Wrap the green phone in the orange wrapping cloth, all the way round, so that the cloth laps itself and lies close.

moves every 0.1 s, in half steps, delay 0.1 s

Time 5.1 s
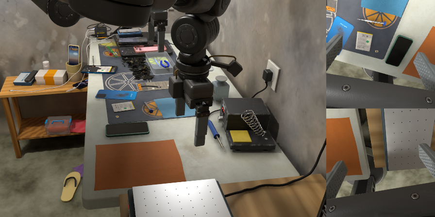C530 R516604407501600500528500404110e486517359 L495604536500600500528500404110e424570519

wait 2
L503496501502500499500
L509490499504498495500
L515482498508498491500
L521474497512498489500
L528468496514496485500
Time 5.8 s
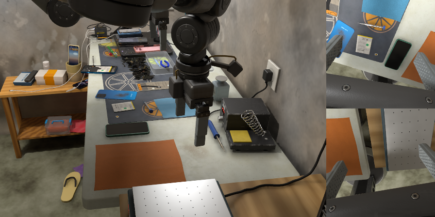C530 R516604407501600500528500404110e486517359 L498601535505600506530504405110e424570520

L534462492516496479500
L543458487517498474500
L550454483519500468500
L559450475517504462500
L566450467516510456500
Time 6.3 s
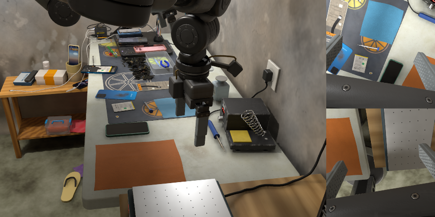C530 R516604407501600500528500404110e486517359 L510590531529593521533511406110e424569526

L569454456511518452500
L567464443506524450500
L556476429503532452500e491490565
L540492417497540458500e492486569
L517514405490546467500e488482571
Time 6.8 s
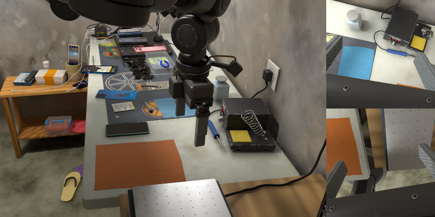C530 R516604407501600500528500404110e486518359 L525582515568572514514506401110e424566541

L488538399484552479500e484480572
L454562397479554491500e482478573
L421580400475552505500e485472573
L395586410473548520500e492464567
L377582423470540536500e506452559
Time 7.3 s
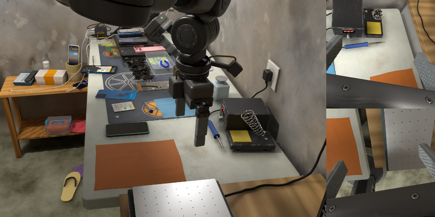C530 R516604407501600500528500404110e486517359 L511598489568567470471487405110e420560558

L370572443474526547500e521442545
L378556469484512553500e534434531
L393542490494502554500e541430518
L410530512504494551500e544430509
L424522532511486547500e543430503
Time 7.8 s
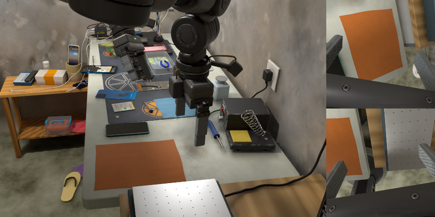C530 R516604407501600500528500404110e486517359 L482612482532584456475463411110e428544566

L435516547516480544500e539432500
L444510555521478536500e536436498
L453506562523476533500e533438497
L460500567525474527500e529442495
L467496570525474523500e525444495
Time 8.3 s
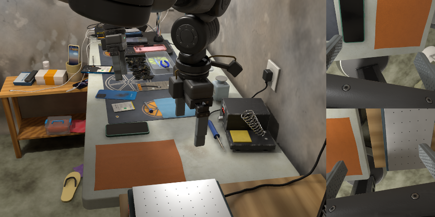C530 R516604407501600500528500404110e486517359 L468615497510597477504476403110e436528566

L472494567524476518500e520452495
L478492561522478515500e518456494
L482492552519480510500e513466495
L487492545517484506500e510472497
L489494534513488506500e507482496
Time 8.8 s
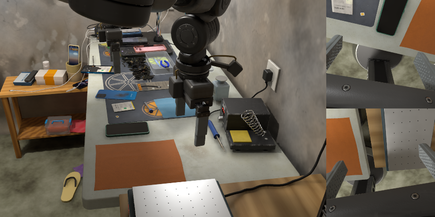C530 R516604407501600500528500404110e486518359 L462614512502600496525496403110e439518566

L494494522509492504500e505486497
hold
L499498503
hold
hold
hold
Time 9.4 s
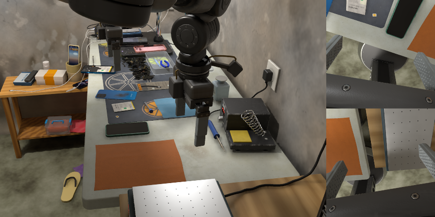C530 R516604407501600500528500404110e486517359 L461613515500600500528500404110e440516566

R499500503 B500500499
R501500506 L501500497 B500500496
R502500508500498500500 L503500494500502500500 B500500493
R503498510 L506500490 B500500489
R504500514500496500500 L507500489500504500500 B500500485
R505500520500496500500 L509500488 B500500481
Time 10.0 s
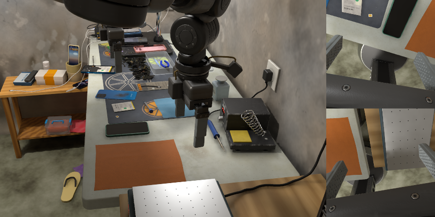C530 R515604405501600500527500404110e484518357 L464613511500600500524500403110e445517561

R506500527500496500500 L507500489500504500500 B500500480
R509498532500494500500 L504500491 B500500479
R510498538500492500500 L501500495 B500500478
R511500542500492500500 L502500496 B500500477
R511500542500492500500 B500500478
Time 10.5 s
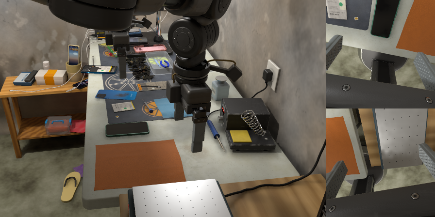C530 R514604402500600500525500403110e480518356 L470613500500600500514500401110e454517552

R511500542500492500500 L500500500 B500500481
R512500541500492500500 L498500504 B500500483
R511500542499492498500 L496500509 B500500486
R509498536499494498500 L495500512500498500500 B500500489
R508498530500494500500 L495498512500496500500 B500500493
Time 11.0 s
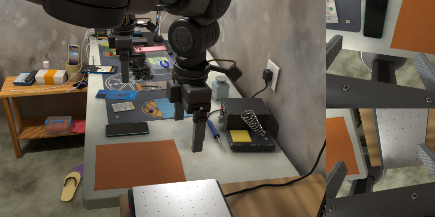C530 R515604403501600500526500403110e478518360 L472613495500600500509500400110e460517548

R506500522 L493498511
R505500520502496499500 L493500511500498500500
R504500514 L495500512500498500500
R502500511500498500500 L498500508500498500500
R501500506 L498500504500498500500
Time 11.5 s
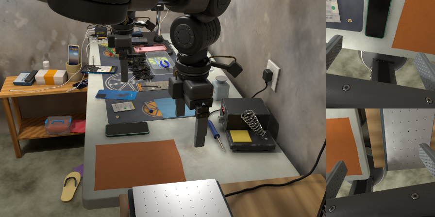C530 R516604407501600500528500404110e478518363 L471613497500600500511500401110e459517550

L498500501
R500500500
hold
hold
R500498500
L500504500
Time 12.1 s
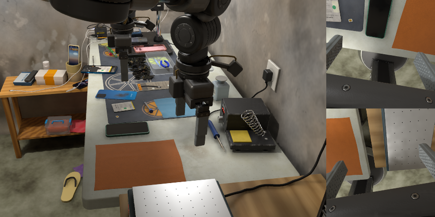C530 R516604408501600500528500404110e479518364 L471613498500600500512500401110e459517551

Re501504497 L500510500e500510500
Re502508496 L500518500e500518500
Re502510496 L500522500e500524500
Re502510496 L500526500e500526500
Re502514496 L498530501e500530500
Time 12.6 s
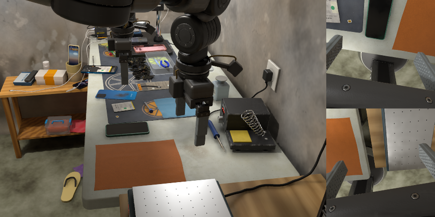C530 R516604407501600500528500404110e479520363 L471617497500600500512500401110e459522551

Re502516496 L498536501e500536500
R500496500e502510496 L500538500e500538500
Re504504495 L500540500e500542500
Re502502496 L500542500e500544500
Re503502498 L500544500e500544500
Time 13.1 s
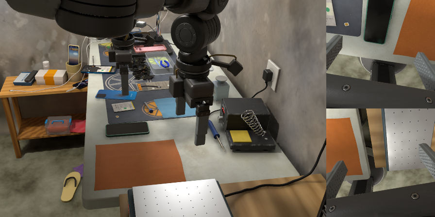C530 R516604408501600500528500404110e480522362 L471627498500600500512500401110e459532551

Re502502499 L500544500e500544500
Re502502499 L498544501e500544500
R500500500e502502499 L500542500e500542500
Re500504500 L500540500e500540500
Re500504500 L499538498e500538500
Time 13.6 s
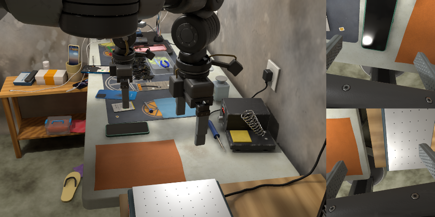C530 R516604408501600500528500404110e480523361 L471638498500600500512500401110e459543551

Re497504499 L499534498e500536500
Re497504499 L500530500e501532502
L500524500e501524502
R500500500 L498518501e500518500
R500502500 L500512500e498516501
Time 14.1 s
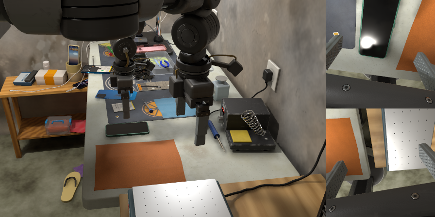C530 R516603408501600500528500404110e479524361 L471646498500600500512500401110e459551551

L500510500e500508500
L500504500e500504500
hold
hold
R498500501
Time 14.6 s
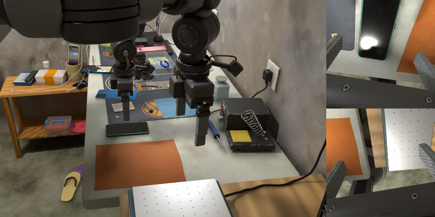C530 R516604408501600500528500404110e479525361 L471648498500600500512500401110e459552551

hold
L498504501500500500495
L497510502
L498520504500498500484
L497530506500496500500
L495536507500496500494
L497534506500496500500
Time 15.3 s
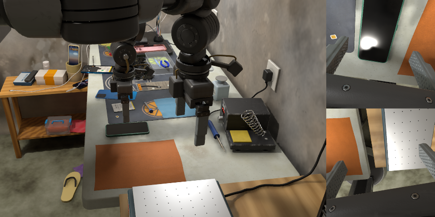C530 R516604408501600500528500404110e479525361 L470652499500600500513500401088e458556551

L496534505
L498532504499498498500
L498534501499498498500
L501532502500498500500
L500528500500498500503
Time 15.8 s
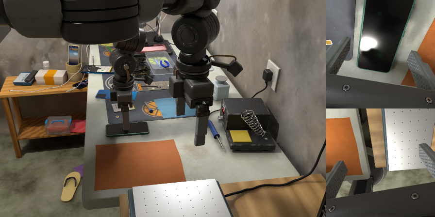C530 R516604408501600500528500404110e479525361 L470661500500600500515500401088e456563551

L500520500e500508493
L500512500
L500504500500500500494
hold
hold
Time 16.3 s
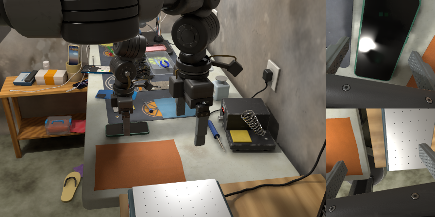C530 R516604408501600500528500404110e479525361 L470665500500600500516500401086e456564550

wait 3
L500502500
L500504500500500500503
L500506500
L500508500
L498508501500500500493
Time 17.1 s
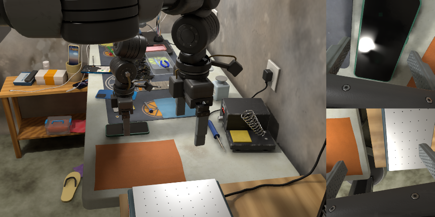C530 R516604408501600500528500404110e479525361 L470666500500600500516500401088e456564550

L498508501
L498508501500500500492
L500508500
L500506500
hold
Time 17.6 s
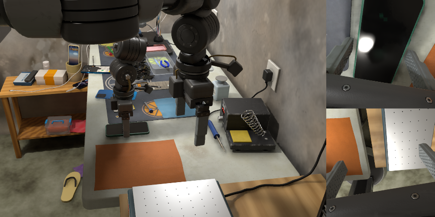C530 R516604408501600500528500404110e479525361 L470668500500600500516500401080e456566549

hold
hold
L500500500500500500494
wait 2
L500500500500500500494
L500500500500500500494
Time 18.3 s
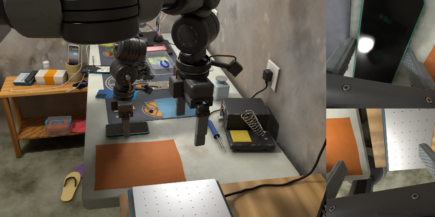C530 R516604408501600500528500404110e479525361 L470668500500600500516500401072e456566549

L500500500500500500494
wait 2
L500492500
L500482500
L500474500
L499474498
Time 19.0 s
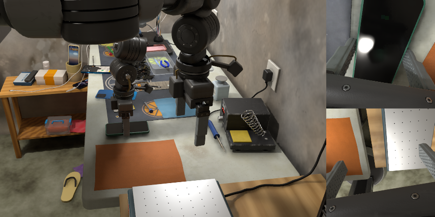C530 R516604408501600500528500404110e479525361 L470666500500600500516500401072e456564550

L500476496500502500500
L502482492500506500500
L504486486500514500500
L505488481500520500500
L507488475500526500500
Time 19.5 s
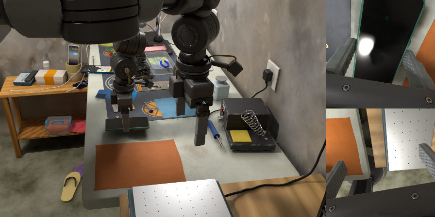C530 R516604408501600500528500404110e479525361 L470661498500600500509500400072e458561548

L509488472500530500500
L509488467500534500500e517484465
L508488465500536500500e517482462
L508490461500538500500e516486460
L508492461500540500500e514492460
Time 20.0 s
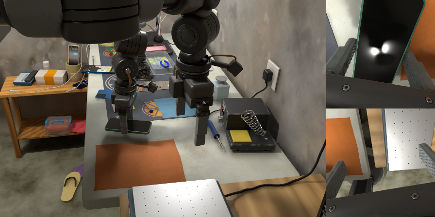C530 R516604408501600500528500404110e479525361 L473659489500600500480500402072e461558540

L510492462499540498500e514488457
L512492461499540498500
L510494462500538500500
L510496464500534500500
L509498467502534499500
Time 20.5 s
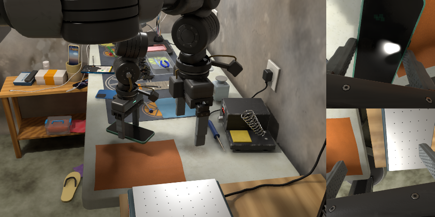C530 R516604408501600500528500404110e479525361 L475657479500600500447500415072e464555529

L508500470500534500500
L507502468500536500500
L509502467499538498500
L510502464499540498500
L510504464500542500500
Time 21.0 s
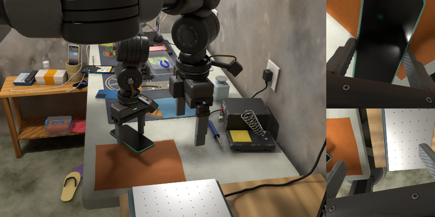C530 R516604408501600500528500404110e479525361 L477658471500600500422500437072e466555519

L508506465500540500500e504490454
L509506467500538500500e502492455
L508504470500536500500
L507504473500532500500
L504506475499528498500e498508476
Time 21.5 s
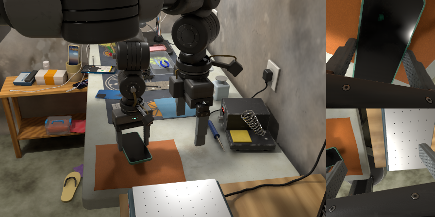C530 R516604408501600500528500404110e479525361 L479660462500600500405500468072e466554509

L503508477499524498500e496518481
L503508482500516500500e495516484
L502506487500510500500
L503508494
L501512495
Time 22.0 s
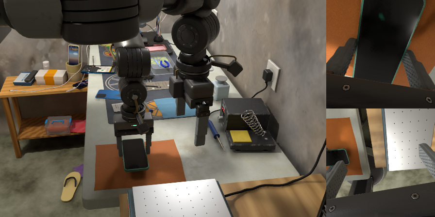C530 R516604408501600500528500404110e479525361 L480662457500600500401500484072e465557505

L500516496
L497516495e494520494
L498514497e494526497
L499510498e494520501
Le498510501
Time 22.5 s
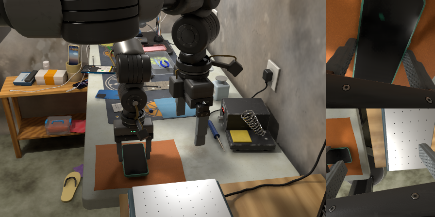C530 R516604408501600500528500404110e479525361 L480666456500600500401500484072e463562503

hold
L500498500
hold
hold
L500500500
L500502500500502500500
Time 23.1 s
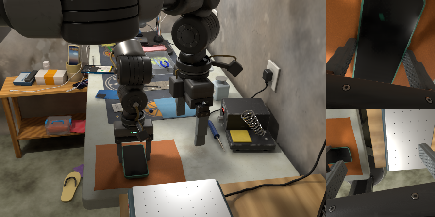C530 R516604408501600500528500404110e479525361 L480666456500600500401500484072e463562504

L500502500
L500502500
L500504500
L500504500
L501504502
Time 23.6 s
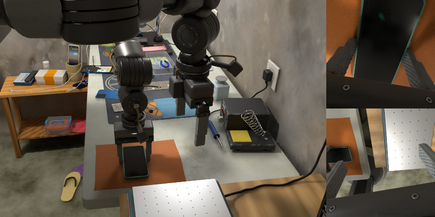C530 R516604408501600500528500404110e479525361 L481668456500600500401500485072e463563503

L501504502
L498504501
L498504501
L500498500
hold
hold
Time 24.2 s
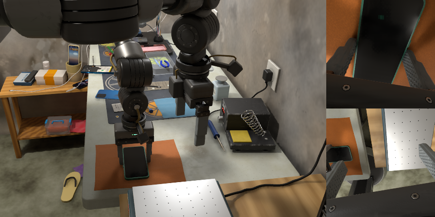C530 R516604408501600500528500404110e479525361 L481668456500600500401500485072e463563503

hold
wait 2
L498500501500500500514
L498500501500500500512
hold
L500500500
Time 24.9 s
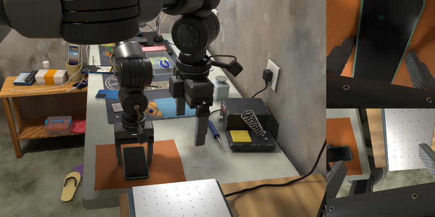C530 R516604408501600500528500404110e479525361 L481668457500600500401500485084e463563503

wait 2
L500498500
L499490498
L500482500
L500476500
L500472500
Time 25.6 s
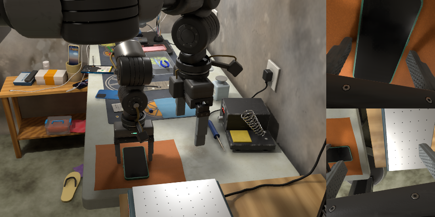C530 R516604408501600500528500404110e479525361 L481666457500600500401500485084e463561504

L500474500
L500482500
hold
hold
hold
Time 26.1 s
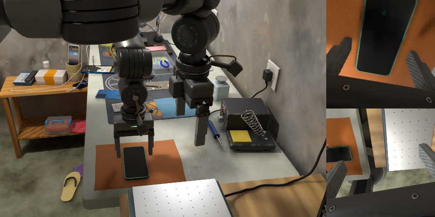C530 R516604408501600500528500404110e479525361 L481661456500600500401500485084e464559505

R494502501500496500500 L497500502500500500503
R488504503500492500495e498490497 L495500503500500500494
R480508505500488500500e497486495 L490498506
R472510507500482500489e496482493 L483498510
R461516509500476500500e496484493 L477498513
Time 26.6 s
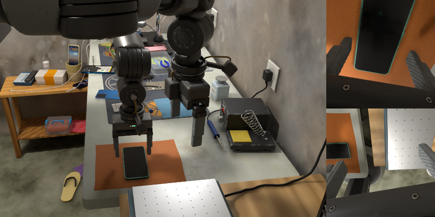C530 R512606408501600500537500407099e479523360 L479661458500600500401500485078e464559507

R456520512500472500494e496484493 L476498514501500502494
R451524512500468500500e497484499 L472496516
R451526512500466500493e498486501 L471498517500500500494
R449528516500466500500e500496500 L471498517
R450530517500466500494 L470498515500500500494
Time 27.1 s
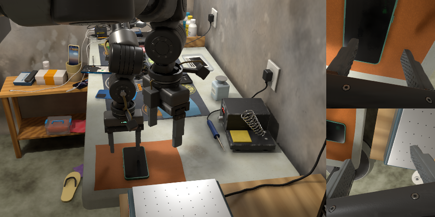C530 R500612412501600500561500421086e478519360 L472661462500600500401500485066e465559513

R450532517500468500500 L472498516
R454532517501470502494 L476500514501500502494
R458534520501470502500 L476500514
R460536523500468500494 L475500510500500500494
R457540525500468500500 L477500509
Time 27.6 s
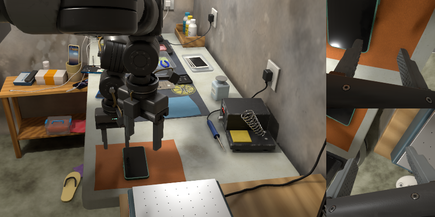C530 R488621417501600501581500442068e480525363 L465660465500600501401500485048e464559517

R455540526500466500493 L480500509500500500494
R453544527500466500500 L480502509
R452548530500466500493e509532539 L482504508500500500495
R453552531500466500500e509534543 L481506507
R453554531500464500494e505540545 L481506507
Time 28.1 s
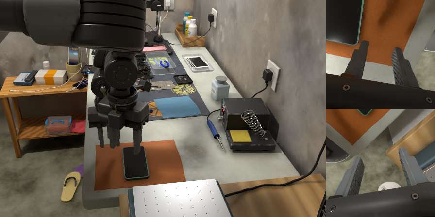C530 R476633424500600501595500469054e482534373 L460661467500600500401500485037e464561519

R456554532500466500500e504542544 L481506507
R458554531500468500495 L482506506500500500497
R462552526500472500500 L484508505501500502507
R471548521500476500497 L489506504
R475546517500480500500 L492508502
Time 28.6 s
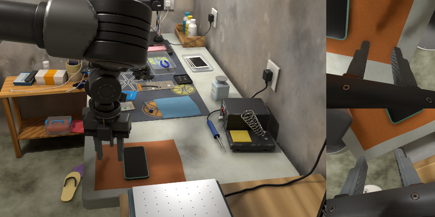C530 R466647432500600500600500496040e482545383 L456663469500600501401500485034e463563520

R477544513500482500500 L495506503
R484542509502486499500 L498506501e500498500
R489542509502488499495 L498506501
R492540507500490500500 L500508500
R491538505500492500500 L500508500
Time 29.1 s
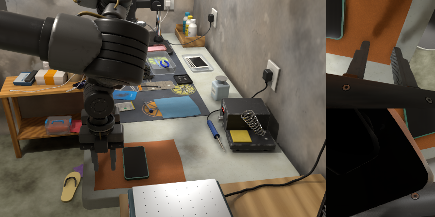C530 R462658435500600501600500510035e481555388 L455665469500600501401500485034e463564520

R493534504500492500500 L501506502
R493532504500494500500 L501506502
R497524502500496500500
R497516502500496500503 L500502500
hold
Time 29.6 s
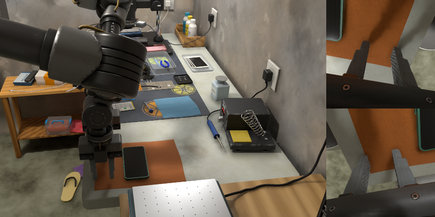C530 R461666436500600500599500515035e479560389 L455666469500600501401500485034e463564520

hold
R500500500500500500495 L500500500
Re503494501
hold
hold
hold
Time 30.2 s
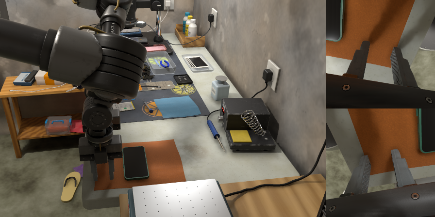C530 R461666436500600501599500515033e479560390 L455666469500600501401500485034e463565520

hold
R499502498 L499502498
R499506498 L498504497
R499510498 L498508497499500498500
R499512498 L499510498
R497510499 L497510499
R498508501502502499500 L497506499
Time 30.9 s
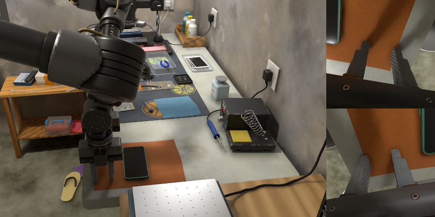C530 R460668435500600500599500515033e479562390 L455668469500600500401500485034e462566520

hold
hold
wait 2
L500502500
R500504500500500500500 L500504500
L500506500
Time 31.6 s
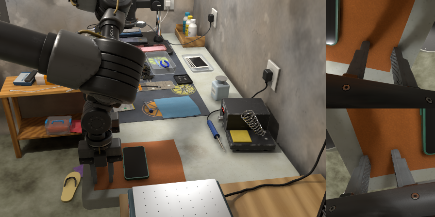C530 R460668435500600501599500515033e479562389 L455669469500600500401500485034e462567520

hold
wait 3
R500506500500500500496 L500504500500500500495
R501504502 L503504501
R503504501500500500492 L503504501500500500494
R504504500 L504506500
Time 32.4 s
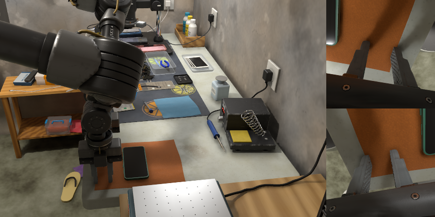C530 R460668435500600501599500515025e479562389 L455669469500600500401500485028e462567520

R504504500500500500497 L505504501500500500494
R505504501 L505504501
R507504500500500500496 L505506501500500500496
L505506501
R504506500500500500496 L505504501500500500496
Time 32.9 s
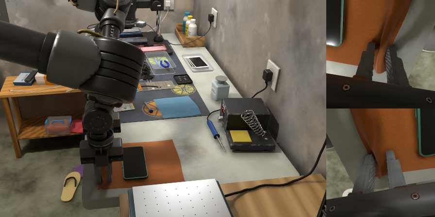C530 R461668436500600501599500515018e479562389 L456669469500600500401500485018e462566520

R505504501 L506504503
R507504500500500500496 L505506501500500500497
L505506501
R504506500500502500497 L505506501500500500497
R504506500 L505504501
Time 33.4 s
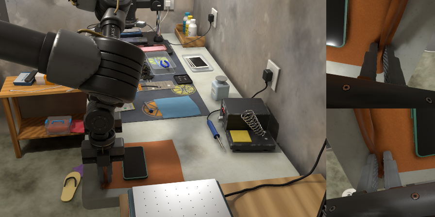C530 R462668436500600501599500515006e479562389 L457669469500600500401500485007e462566520

R506504499500500500497 L505504501500500500497
R507506500 L506506503
L506506503
R504504500 L506506503
R506504499 L506504503
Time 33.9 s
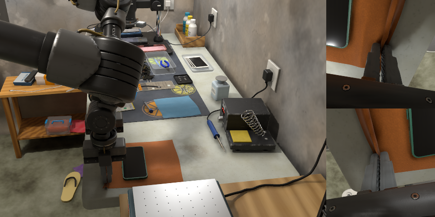C530 R463668436500600501599500515002e479562389 L457669469500600500401500485005e462566520

hold
R503506498 L504506502502500499497
R502506499
hold
L501506502500500500504
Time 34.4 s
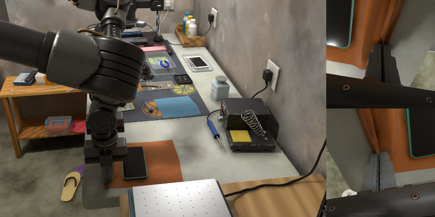C530 R464668436500600501599500515002e479562389 L458669469500600500401500485002e462566520

hold
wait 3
R502502499 L503502501
R502498499 L503498501
R504492500498500501500 L505492501499498503500
R504486500499500503500 L505484501
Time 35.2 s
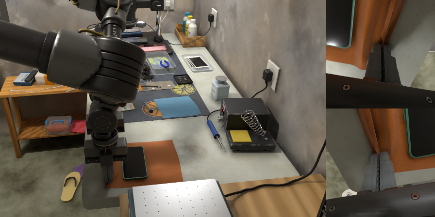C530 R464668436499600501599501515002e479561389 L459668469499600500401499485002e462565521

R503482501499500503500 L504482502500498504500
R503484501499500505500 L504484502499500505500
R505486501 L505486501499500505500
R508486502499500505500 L507488500499500505500
R510488501499500505500 L508488502500500504500
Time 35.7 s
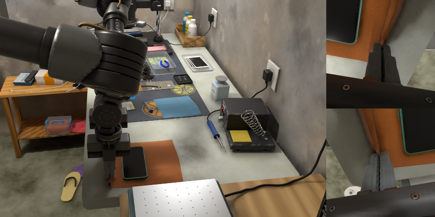C530 R465664436496600500599504515002e480558389 L460664469495600499401495484002e463563522

R510488501500500507500 L511488503500500507500
R513490502500500507500 L511490503500500507500
R514490501500500507500 L513490502500500507500
R513492502499500505500 L513490502500500507500
R513492502497500506500 L513490502498500508500
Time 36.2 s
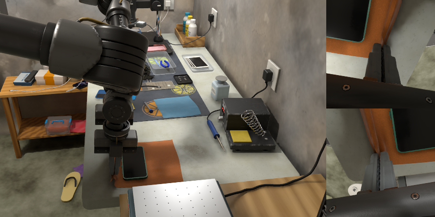C530 R469661437489599499598511515002e480556389 L463661470489599498402489485002e464560522

R514492501498500508500 L513492502498500508500
R517492502498500508500 L515492503500500507500
R517494502500500507500 L517494502500500507500
R515496503500500507500 L515496503500500507500
R515498503498500508500 L516500504498500508500
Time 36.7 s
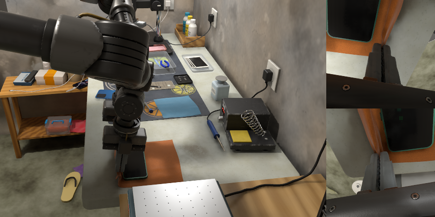C530 R473659437482598498597518515002e481554390 L467659470482598497403482485002e464559522

R515500503498500508500 L516502504498500508500
R516502504498500508500 L515504503498500508500
R515502503500500507500 L514504504500500507500
R514504501500500507500 L514504504500500507500
R513506502500500507500 L515504503500500507500
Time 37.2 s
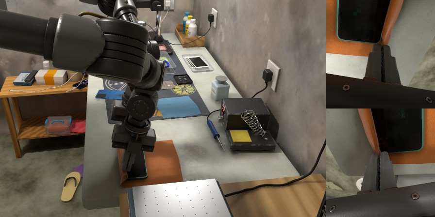C530 R477660438475597497596525514002e480555394 L471660471475597496404475485002e464559519

R513508502498500508500 L513508502500500507500
R513510502498500508500 L513510502500500507500
R512512500498500508500 L513512502500500507500
R510512501499500505500 L511512503500500507500
R507510500499500505500 L507510500499500505500
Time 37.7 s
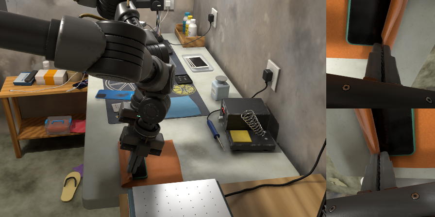C530 R480662439468595496594532514002e479558399 L475663472468595495406468485002e464561514

R504506500 L505506501499500503500
hold
L501500502501500502500
L500500500
hold
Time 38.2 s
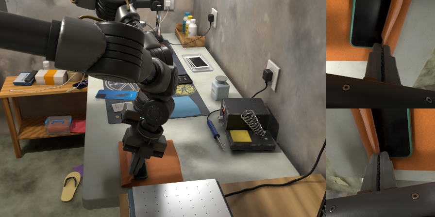C530 R481663439467594496593533514002e479558401 L475663472466594495407466485002e464562511

hold
R500500500
hold
R502502499 L500502500
R504502500 L501502502
R506504499501500502500 L503504501
R509504499 L505504501500502500500
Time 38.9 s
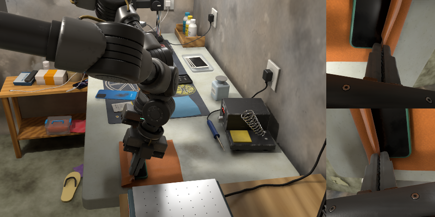C530 R481664439467594496593534514002e478559402 L476664472466594495407466485002e463562511

R507504500 L505504501
R504504500 L505504501
hold
R503500501501500497515 L500500500500500496514
R503498501500500493506 L501500502502500492507
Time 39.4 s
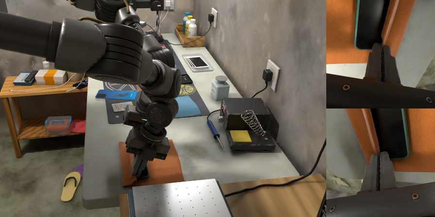C530 R483665439466594496593534514002e478560402 L477665472467594495407466486002e463563510

R503498501501500490508 L503498501501500490512
R503500501502500487500 L504498500500500488500
R505500501502500487500 L507498500502500487500
R505500501503500489500 L504500500503500489500
R503498501501500490500 L503498501501500490500
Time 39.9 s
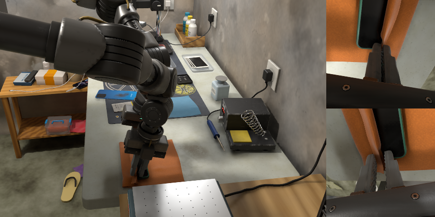C530 R484664439475597497596525514014e479558398 L478665472476597496404476486013e464562515

hold
hold
R501500502
L501500497
hold
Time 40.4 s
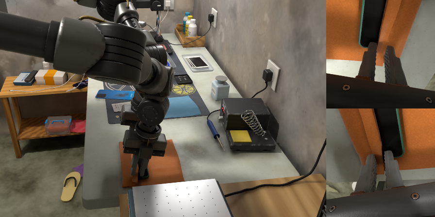C530 R484664439479598498597521514014e479558397 L478664472479598497403479485014e464561516

hold
L498500501
hold
hold
R500500500502500496500 L500500500501500495500
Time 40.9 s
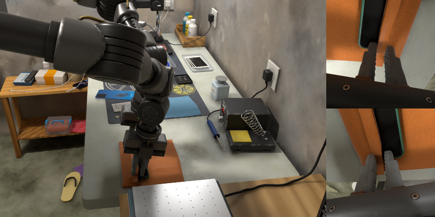C530 R484664439479598498597521514014e479558397 L478664472479598497403479485014e464561516

R500502500502500492500e503492489 L502500499502500492500
R500502500503500485500 L502500499504500486500e502492508
R500500500502500480500 L503502501503500482500
R501498502503500477500 L501502502503500477500
R501500502504500479500 L500502500504498479500
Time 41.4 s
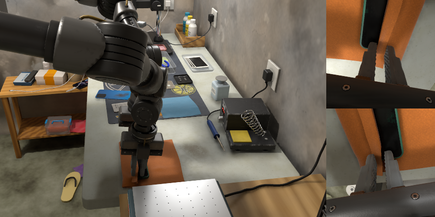C530 R484665439490600499598510515014e480556393 L479665472491600499402491485014e464560519

R501500502504500484500 L502500499503498485500
R499500498502500487500 L502500499502500487500
hold
hold
hold
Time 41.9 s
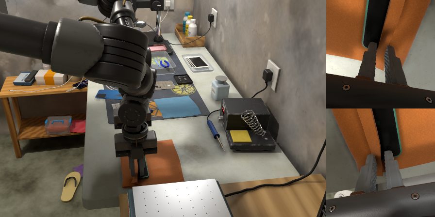C530 R484665439502600501599498515014e480556391 L479665472502600501401502485014e464560520

hold
hold
R500502500
L500502500
hold
L500502500
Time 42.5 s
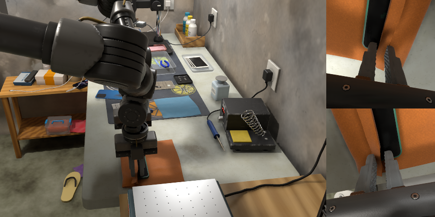C530 R484665439502600501599498515014e480557391 L479665472502600501401502485014e464560520

R503502501 L502502499
R505502501 L504502500
R508502502 L507502500
R510502501 L510500501
R510502501 L510500501
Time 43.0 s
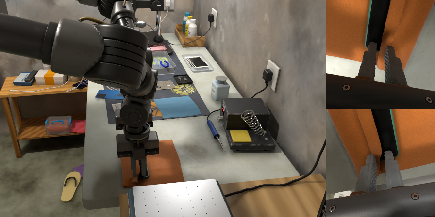C530 R486665440502600501599498515014e480557392 L480666472502600501401502485014e464561519

R510500501 L510502501
R510500501 L508502502
R508500502 L508502502
R505502501 L508500502
hold
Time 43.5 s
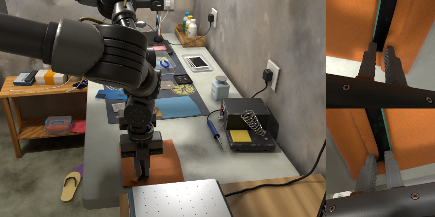C530 R488666440502600501599498515014e480557393 L483666472502600501401502485014e464561519

R502500499
hold
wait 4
R503502501 L502502499
R505502501 L504502500
R508502502 L507502500
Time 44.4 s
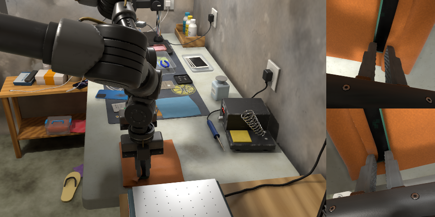C530 R489666440502600501599498515014e480557393 L483666472502600501401502485014e464561518

R511502503 L511502503
R513502502 L509502504
R513502502 L508502502
R511500503 L510502501
R511500503 L511502503
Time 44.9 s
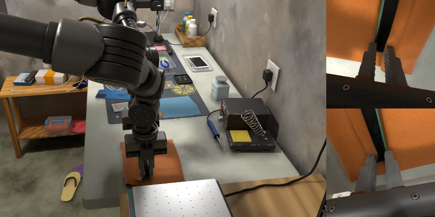C530 R491666440502600501599498515014e480557394 L485666473502600501401502485014e464561518

R513502502 L511500503
R512502500 L511502503
R510500501 L510502501
R511500503 L508500502
R510502501 L507502500
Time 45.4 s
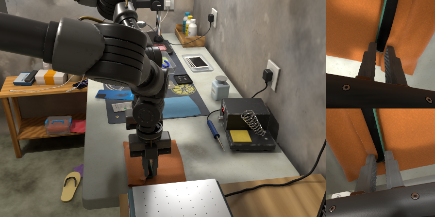C530 R494666441502600501599498515014e480557395 L488666473502600501401502485014e464561517

hold
hold
hold
R502496499 L501496502
R502490499 L501490502
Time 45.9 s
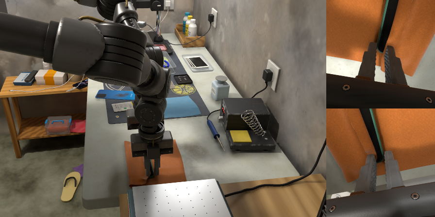C530 R495666441502600501599498515014e480557395 L488666473502600501401502485014e464561517

R501486502 L503486501
R501486502498500501505 L503486501500500500505
R505490501 L507488500
R511494503500500500506 L513492502500500500506
R520496502500500500500 L521496504
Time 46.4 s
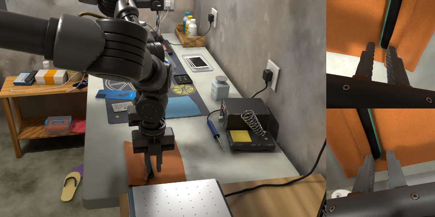C530 R496663441501600501599498515020e480555395 L490663474502600501401502485020e465559517

R525496504500500500504 L525498507498500501504
R531496505499500503500 L530498508
R532498507 L533498509499500503500
R529498506 L532498507
R527498503 L528498505
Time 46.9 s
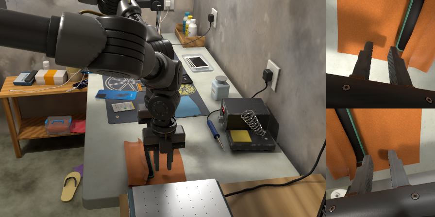C530 R504662443500600501599500515024e480555400 L498663476500600500401500485024e465559514

R525502504 L528502505
R525506504500500500505 L527504503500500500505
R524510505 L528508505
R524512505 L528510505
R524514505500500500497 L525514504
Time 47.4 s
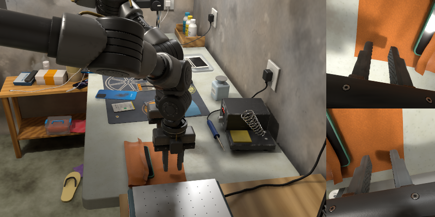C530 R510664444500600501599500515029e478558405 L505664477500600500401500485029e464561508

R523512503 L523514503502500499497
R515510503 L517510502
R508508502 L512506500
L505504501499500498500
hold
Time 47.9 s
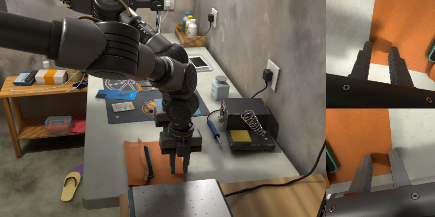C530 R514666444499600501599500515026e476561410 L509667477500600500401500485026e462564501

L500500500
hold
hold
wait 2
R502502499 L500502500
R502504499 L500504500
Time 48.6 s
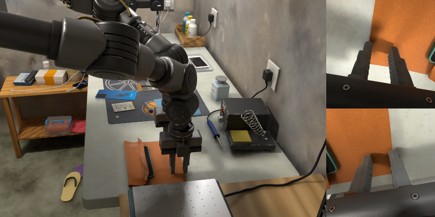C530 R514666444500600501599500515026e476561410 L509667477501600500401501485026e462564502

R502506499 L500506500501500502500
R502506499 L500508500
R502506499 L500508500
R502506499
L500502500
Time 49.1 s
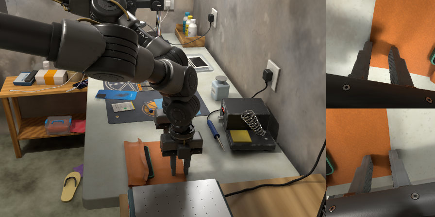C530 R515668444500600501599500515026e475563411 L509668477500600500401500485026e461566499

hold
hold
hold
R500500500 L498502501
R500504500 L498504501
R498506501 L500506500
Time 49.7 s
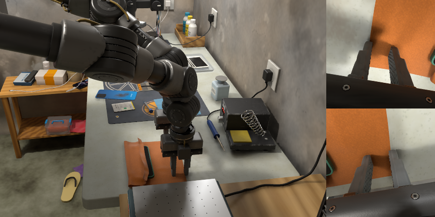C530 R515668444500600501599500515026e475563412 L509669477500600500401500485026e461566499

R498506501
R500508500500500500500
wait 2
R500506500
R499506498500500500496 L498508501501500502496
R497506499
R497506499500500500491 L496506500500500500494
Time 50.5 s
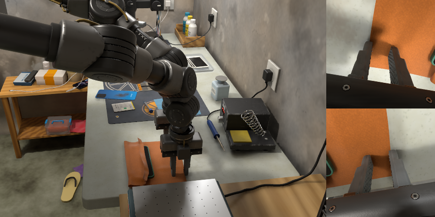C530 R514668444500600501599500515023e475563411 L509669477500600501401500485024e460567497

R496506500 L493506500498500501496
R496506500500500500497 L494506501498500501494
R495506499 L494506501
R495506499500500500497 L494506501501500502497
R495506499
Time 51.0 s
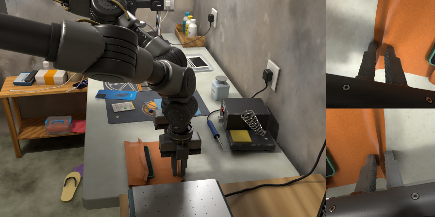C530 R514668444501600501599499515011e475563410 L508669477500600500401500485011e461566500

R496508498501500502497 L495506499501500502497
R495506499 L493506500
R495506499498500501497 L493506500500500500497
R495506499
R495506499 L496508500
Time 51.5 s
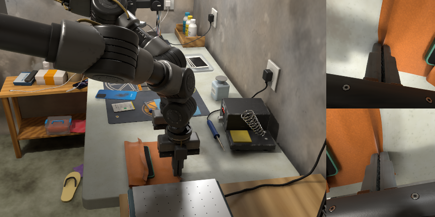C530 R513668444501600501599499515002e476563409 L507669477500600501401501484002e462566502

R495508499 L493506500
R496506498 L493506500499500503497
hold
hold
R497508499 L498508501500500500504
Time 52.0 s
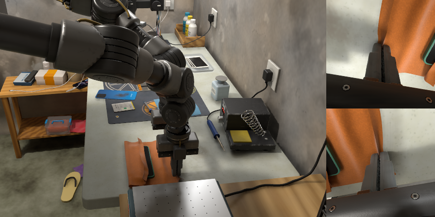C530 R512668444501600501599499515002e476562409 L507669477500600500401500484002e462566502

hold
L498506501
R499506498
hold
hold
hold
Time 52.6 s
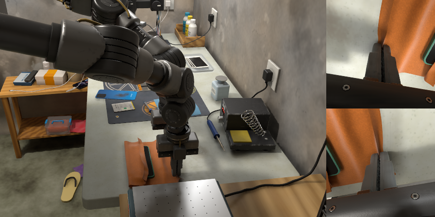C530 R512668444500600501599499515002e476562409 L507669477500600500401500484002e462565503

hold
R497502499500500500500 L498502501
R496498498 L496496500
R496490498502500499500 L496488500501500497500
R496482498501500497500 L496480500
R495478499500500496500 L493476500500502496500
R493476500501500497500 L492476498501502495500
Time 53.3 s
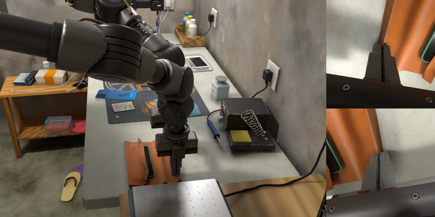C530 R511666443502600501599498515002e478559404 L506666477502600500401502484002e464562508

R492478498501500497500 L492478498
R490482499501500497500 L492482498501500497500
R487482498501500495500 L487482498501500497500
R485482497 L485484497500500496500
R482484497500500496500 L482484497500500496500
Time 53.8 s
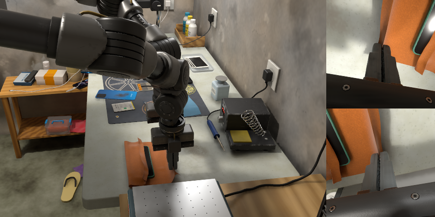C530 R509661443506600502599494515002e480555398 L503661476506600501401506485002e465558514

R482484497501500495500 L482486497501500495500
R480484498501500495500 L482484497501500495500
R479486496501500495500 L480484498501500495500
R477488497501500495500 L480484498501500495500
R477488497501500495500 L477486497501500495500
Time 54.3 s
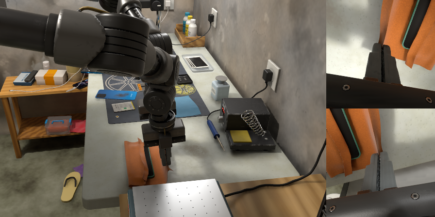C530 R503657442511599503598489515002e481552392 L498656475511599502402511485002e466555520

R477490497501500495500 L477490497500500493500
R476494495500500493500 L477494497500500493500
R475498496500500493500 L476496498500500493500
R475500496501500495500 L475498496501500495500
R474502494501500495500e500498493 L472502495501500495500
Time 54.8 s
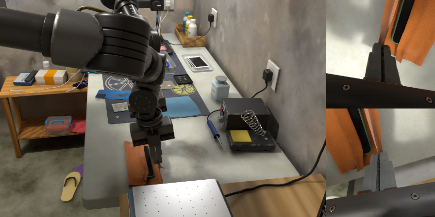C530 R497655441517599504597483515002e481551389 L492654475517598503403517485002e465554523

R474504494500500496500 L471506494501500495500
R475504496500500493500 L472508495501500495500
R475506496500500493500 L475508496501500495500
R476508495501500495500 L477508497500500493500e500504496
R477510497501500495500 L479510496500500493500
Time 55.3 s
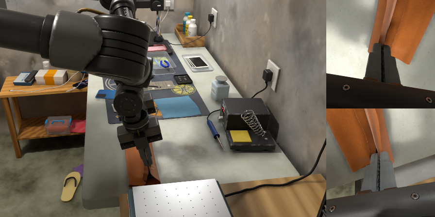C530 R491656440522597505596477514002e481552388 L485656473522597504404522485002e465556523

R479512496500500493500 L482512497500500493500
R480514498500500493500 L480514498501500495500
R483516498501500495500 L483516498501500495500
R486516499501500495500 L485518497501500495500
R489516497500500493500 L487516498500500493500
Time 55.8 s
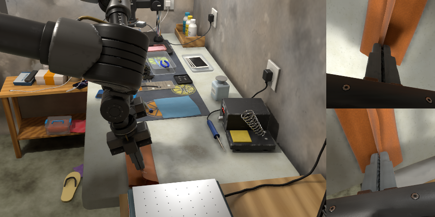C530 R486659439527596506595472514002e480557388 L481660473528596505405528486002e464560521

R491516496500500493500 L489514497500500493500
R492514498501500495500 L490514499501500495500
R492514498500500496500 L491514501501500495500
R493512500500500496500 L496512500
R496508500 L498508501501500497500
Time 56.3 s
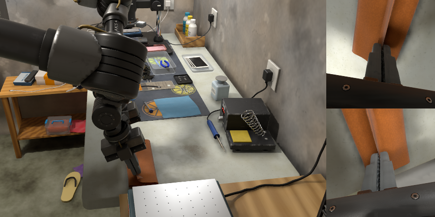C530 R484663439532594506593467514002e479561388 L478663472533594505407533486002e463563520

R497504499
hold
hold
hold
L497500499499500503500
R497500499499500505500 L497500499499500505500
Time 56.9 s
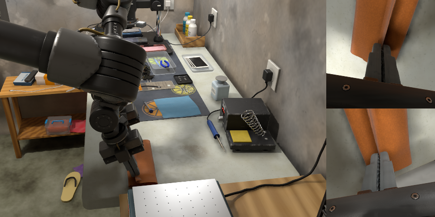C530 R483664439533594506593466514002e479561388 L478664472533594505407533486002e463564520

R496498500499500510500 L496500498498500508500
R496498500498500513500e503490501 L494502497498500513500
R496498500497500515500 L494502497497500515500
R496500500497500515500 L495502499497500515500
R496500500497500515500 L497502499497500515500
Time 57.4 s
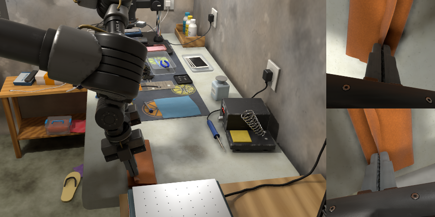C530 R482664439522597504596477515002e480559388 L476665472522597503404523485002e463563521

R497502499498500517500 L497502499498500517500
R498502501497500518500 L497500499497500518500
R498502501498500517507 L497500499497500518514
R497500502497500515500 L496500500497500515507
R495500499498500513511 L493500500498500513512
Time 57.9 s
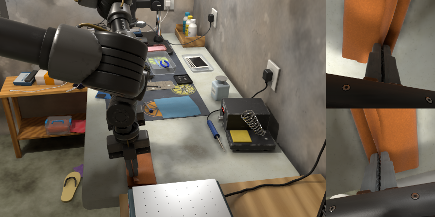C530 R481665439507600502599492515008e480559389 L476665472507600501401507485002e463563522

R493500500498500513500 L493500500497500511500
R493500500497500511500 L495500499497500511500
R496500500498500508500 L496500500499500510500
R497500499499500505500 L497500499
hold
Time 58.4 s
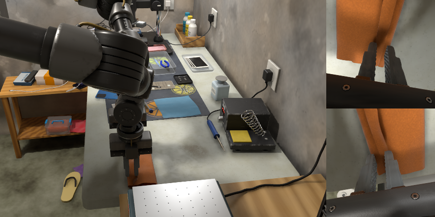C530 R480665439499600500599501515014e480559390 L475665472499600500401499485014e463563522

hold
hold
R501500502 L498502501
R502502503501500502500 L498502501499498503500e502494496
L497504499e501496495
R503502501499500503500 L499502498499500503500
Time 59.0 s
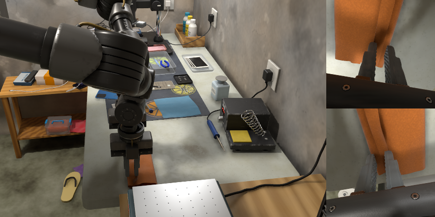C530 R480665439498600501599502515014e480559390 L474665471498600500401498484014e463563521

R503502501499500503500 L498502497
L499502498501500502500
hold
hold
hold
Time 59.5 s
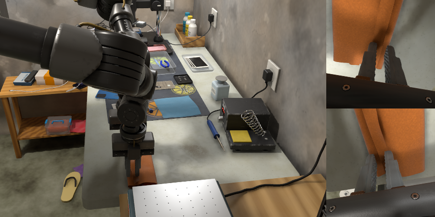C530 R481665439496600500599503515014e480559391 L474666471497600500401497484014e463563520

R496500500 L496500500
R493500500 L493500500
R490500499 L491500501
R490500499 L491500501
R490500499e502494499 L492500498
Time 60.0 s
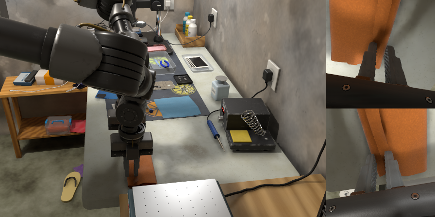C530 R479665439497600500599503515014e479560390 L473666471497600500401497484014e463563521

R492498498 L492498498
R490498499 L492498498
R489500497 L493500500
hold
hold
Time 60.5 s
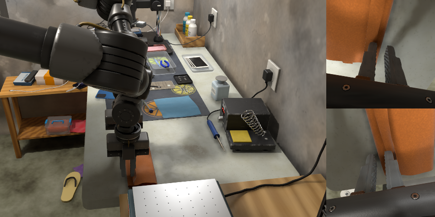C530 R477665439497600500599503515014e480559390 L471666471497600500401497484014e463564521

L499500498
hold
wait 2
R497496499 L498494501
R496490500 L498488501
R497486499 L498482501
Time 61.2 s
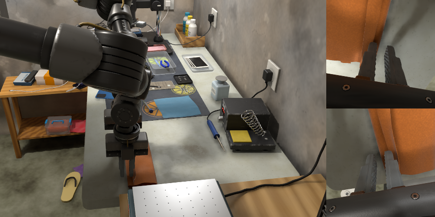C530 R476664439497600500599503515014e480558390 L470665471497600500401497484014e463563521

R497484499500498500507 L497480499500500500507
R498482497 L498478504
R499480494500500500522 L500478507499500498523
R499478487 L498476513
R500476484501500497518 L496476516501500497518
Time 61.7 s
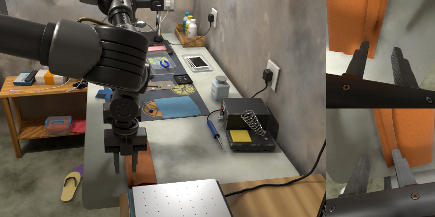C530 R476659437497600500599503515037e481555387 L470659472497600499401497484037e464559525

R499476482500500496500 L497478518501500497500
R499478482500500496509 L498480517501500497509
R499484487 L496484514501500497500
R501490490 L496490509
R500494493500500500500 L499494505
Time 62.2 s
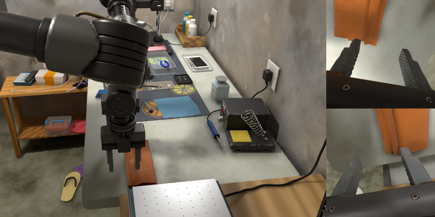C530 R476655433500600501599500515060e481552383 L469654476500600500401500485060e464556529

hold
hold
hold
R499496498500500500503 L499496503500500500503
R499488494500500500510 L497490506500500500510
R498478489 L492480514
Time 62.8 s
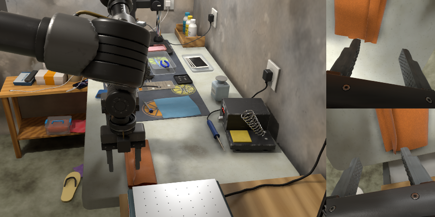C530 R476654432500600501599500516060e482550381 L469654476500600500401500484060e464555530

R498472485500500500520 L489472518500500500519
R496466481e503468482 L488466523
R496460477500500500527 L488462528500500500511
R497456474 L489458529
R497456474500500500509 L487456530500502500509e498462529
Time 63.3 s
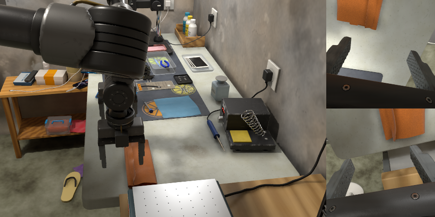C530 R475645428500600501599500515091e482543376 L466645482500600500401500484091e464549538

R496456477 L488456528
R498456476500500500507 L487460526501500502507
R497462479 L488466523
R497470483500500500503 L493470520500500500503e497464515
R499478487 L495478515e498466513
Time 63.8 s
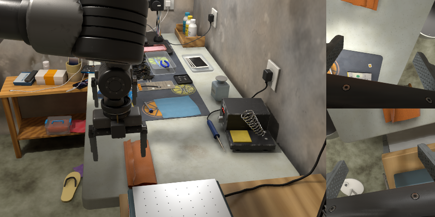C530 R474634422500600501599500516110e481535369 L463635489500600500401500485110e463540544

R500486488 L495484512e498480508
R499494494
hold
L500500500
hold
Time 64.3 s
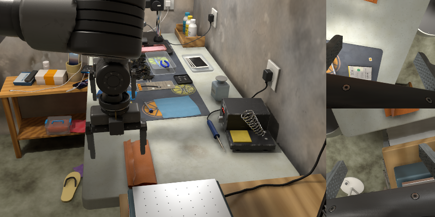C530 R474632420500600501599500515110e481533367 L463632491500600500401500485110e463537546

hold
hold
hold
hold
hold
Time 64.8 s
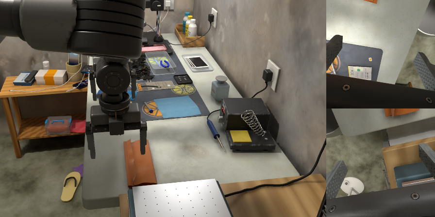C530 R474632420500600501599500515110e481533367 L463632491500600500401500485110e463537546

hold
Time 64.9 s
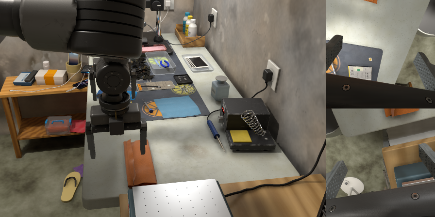C530 R474632420500600501599500515110e481533367 L463632491500600500401500485110e463537546

hold
hold
hold
hold
hold
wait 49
done
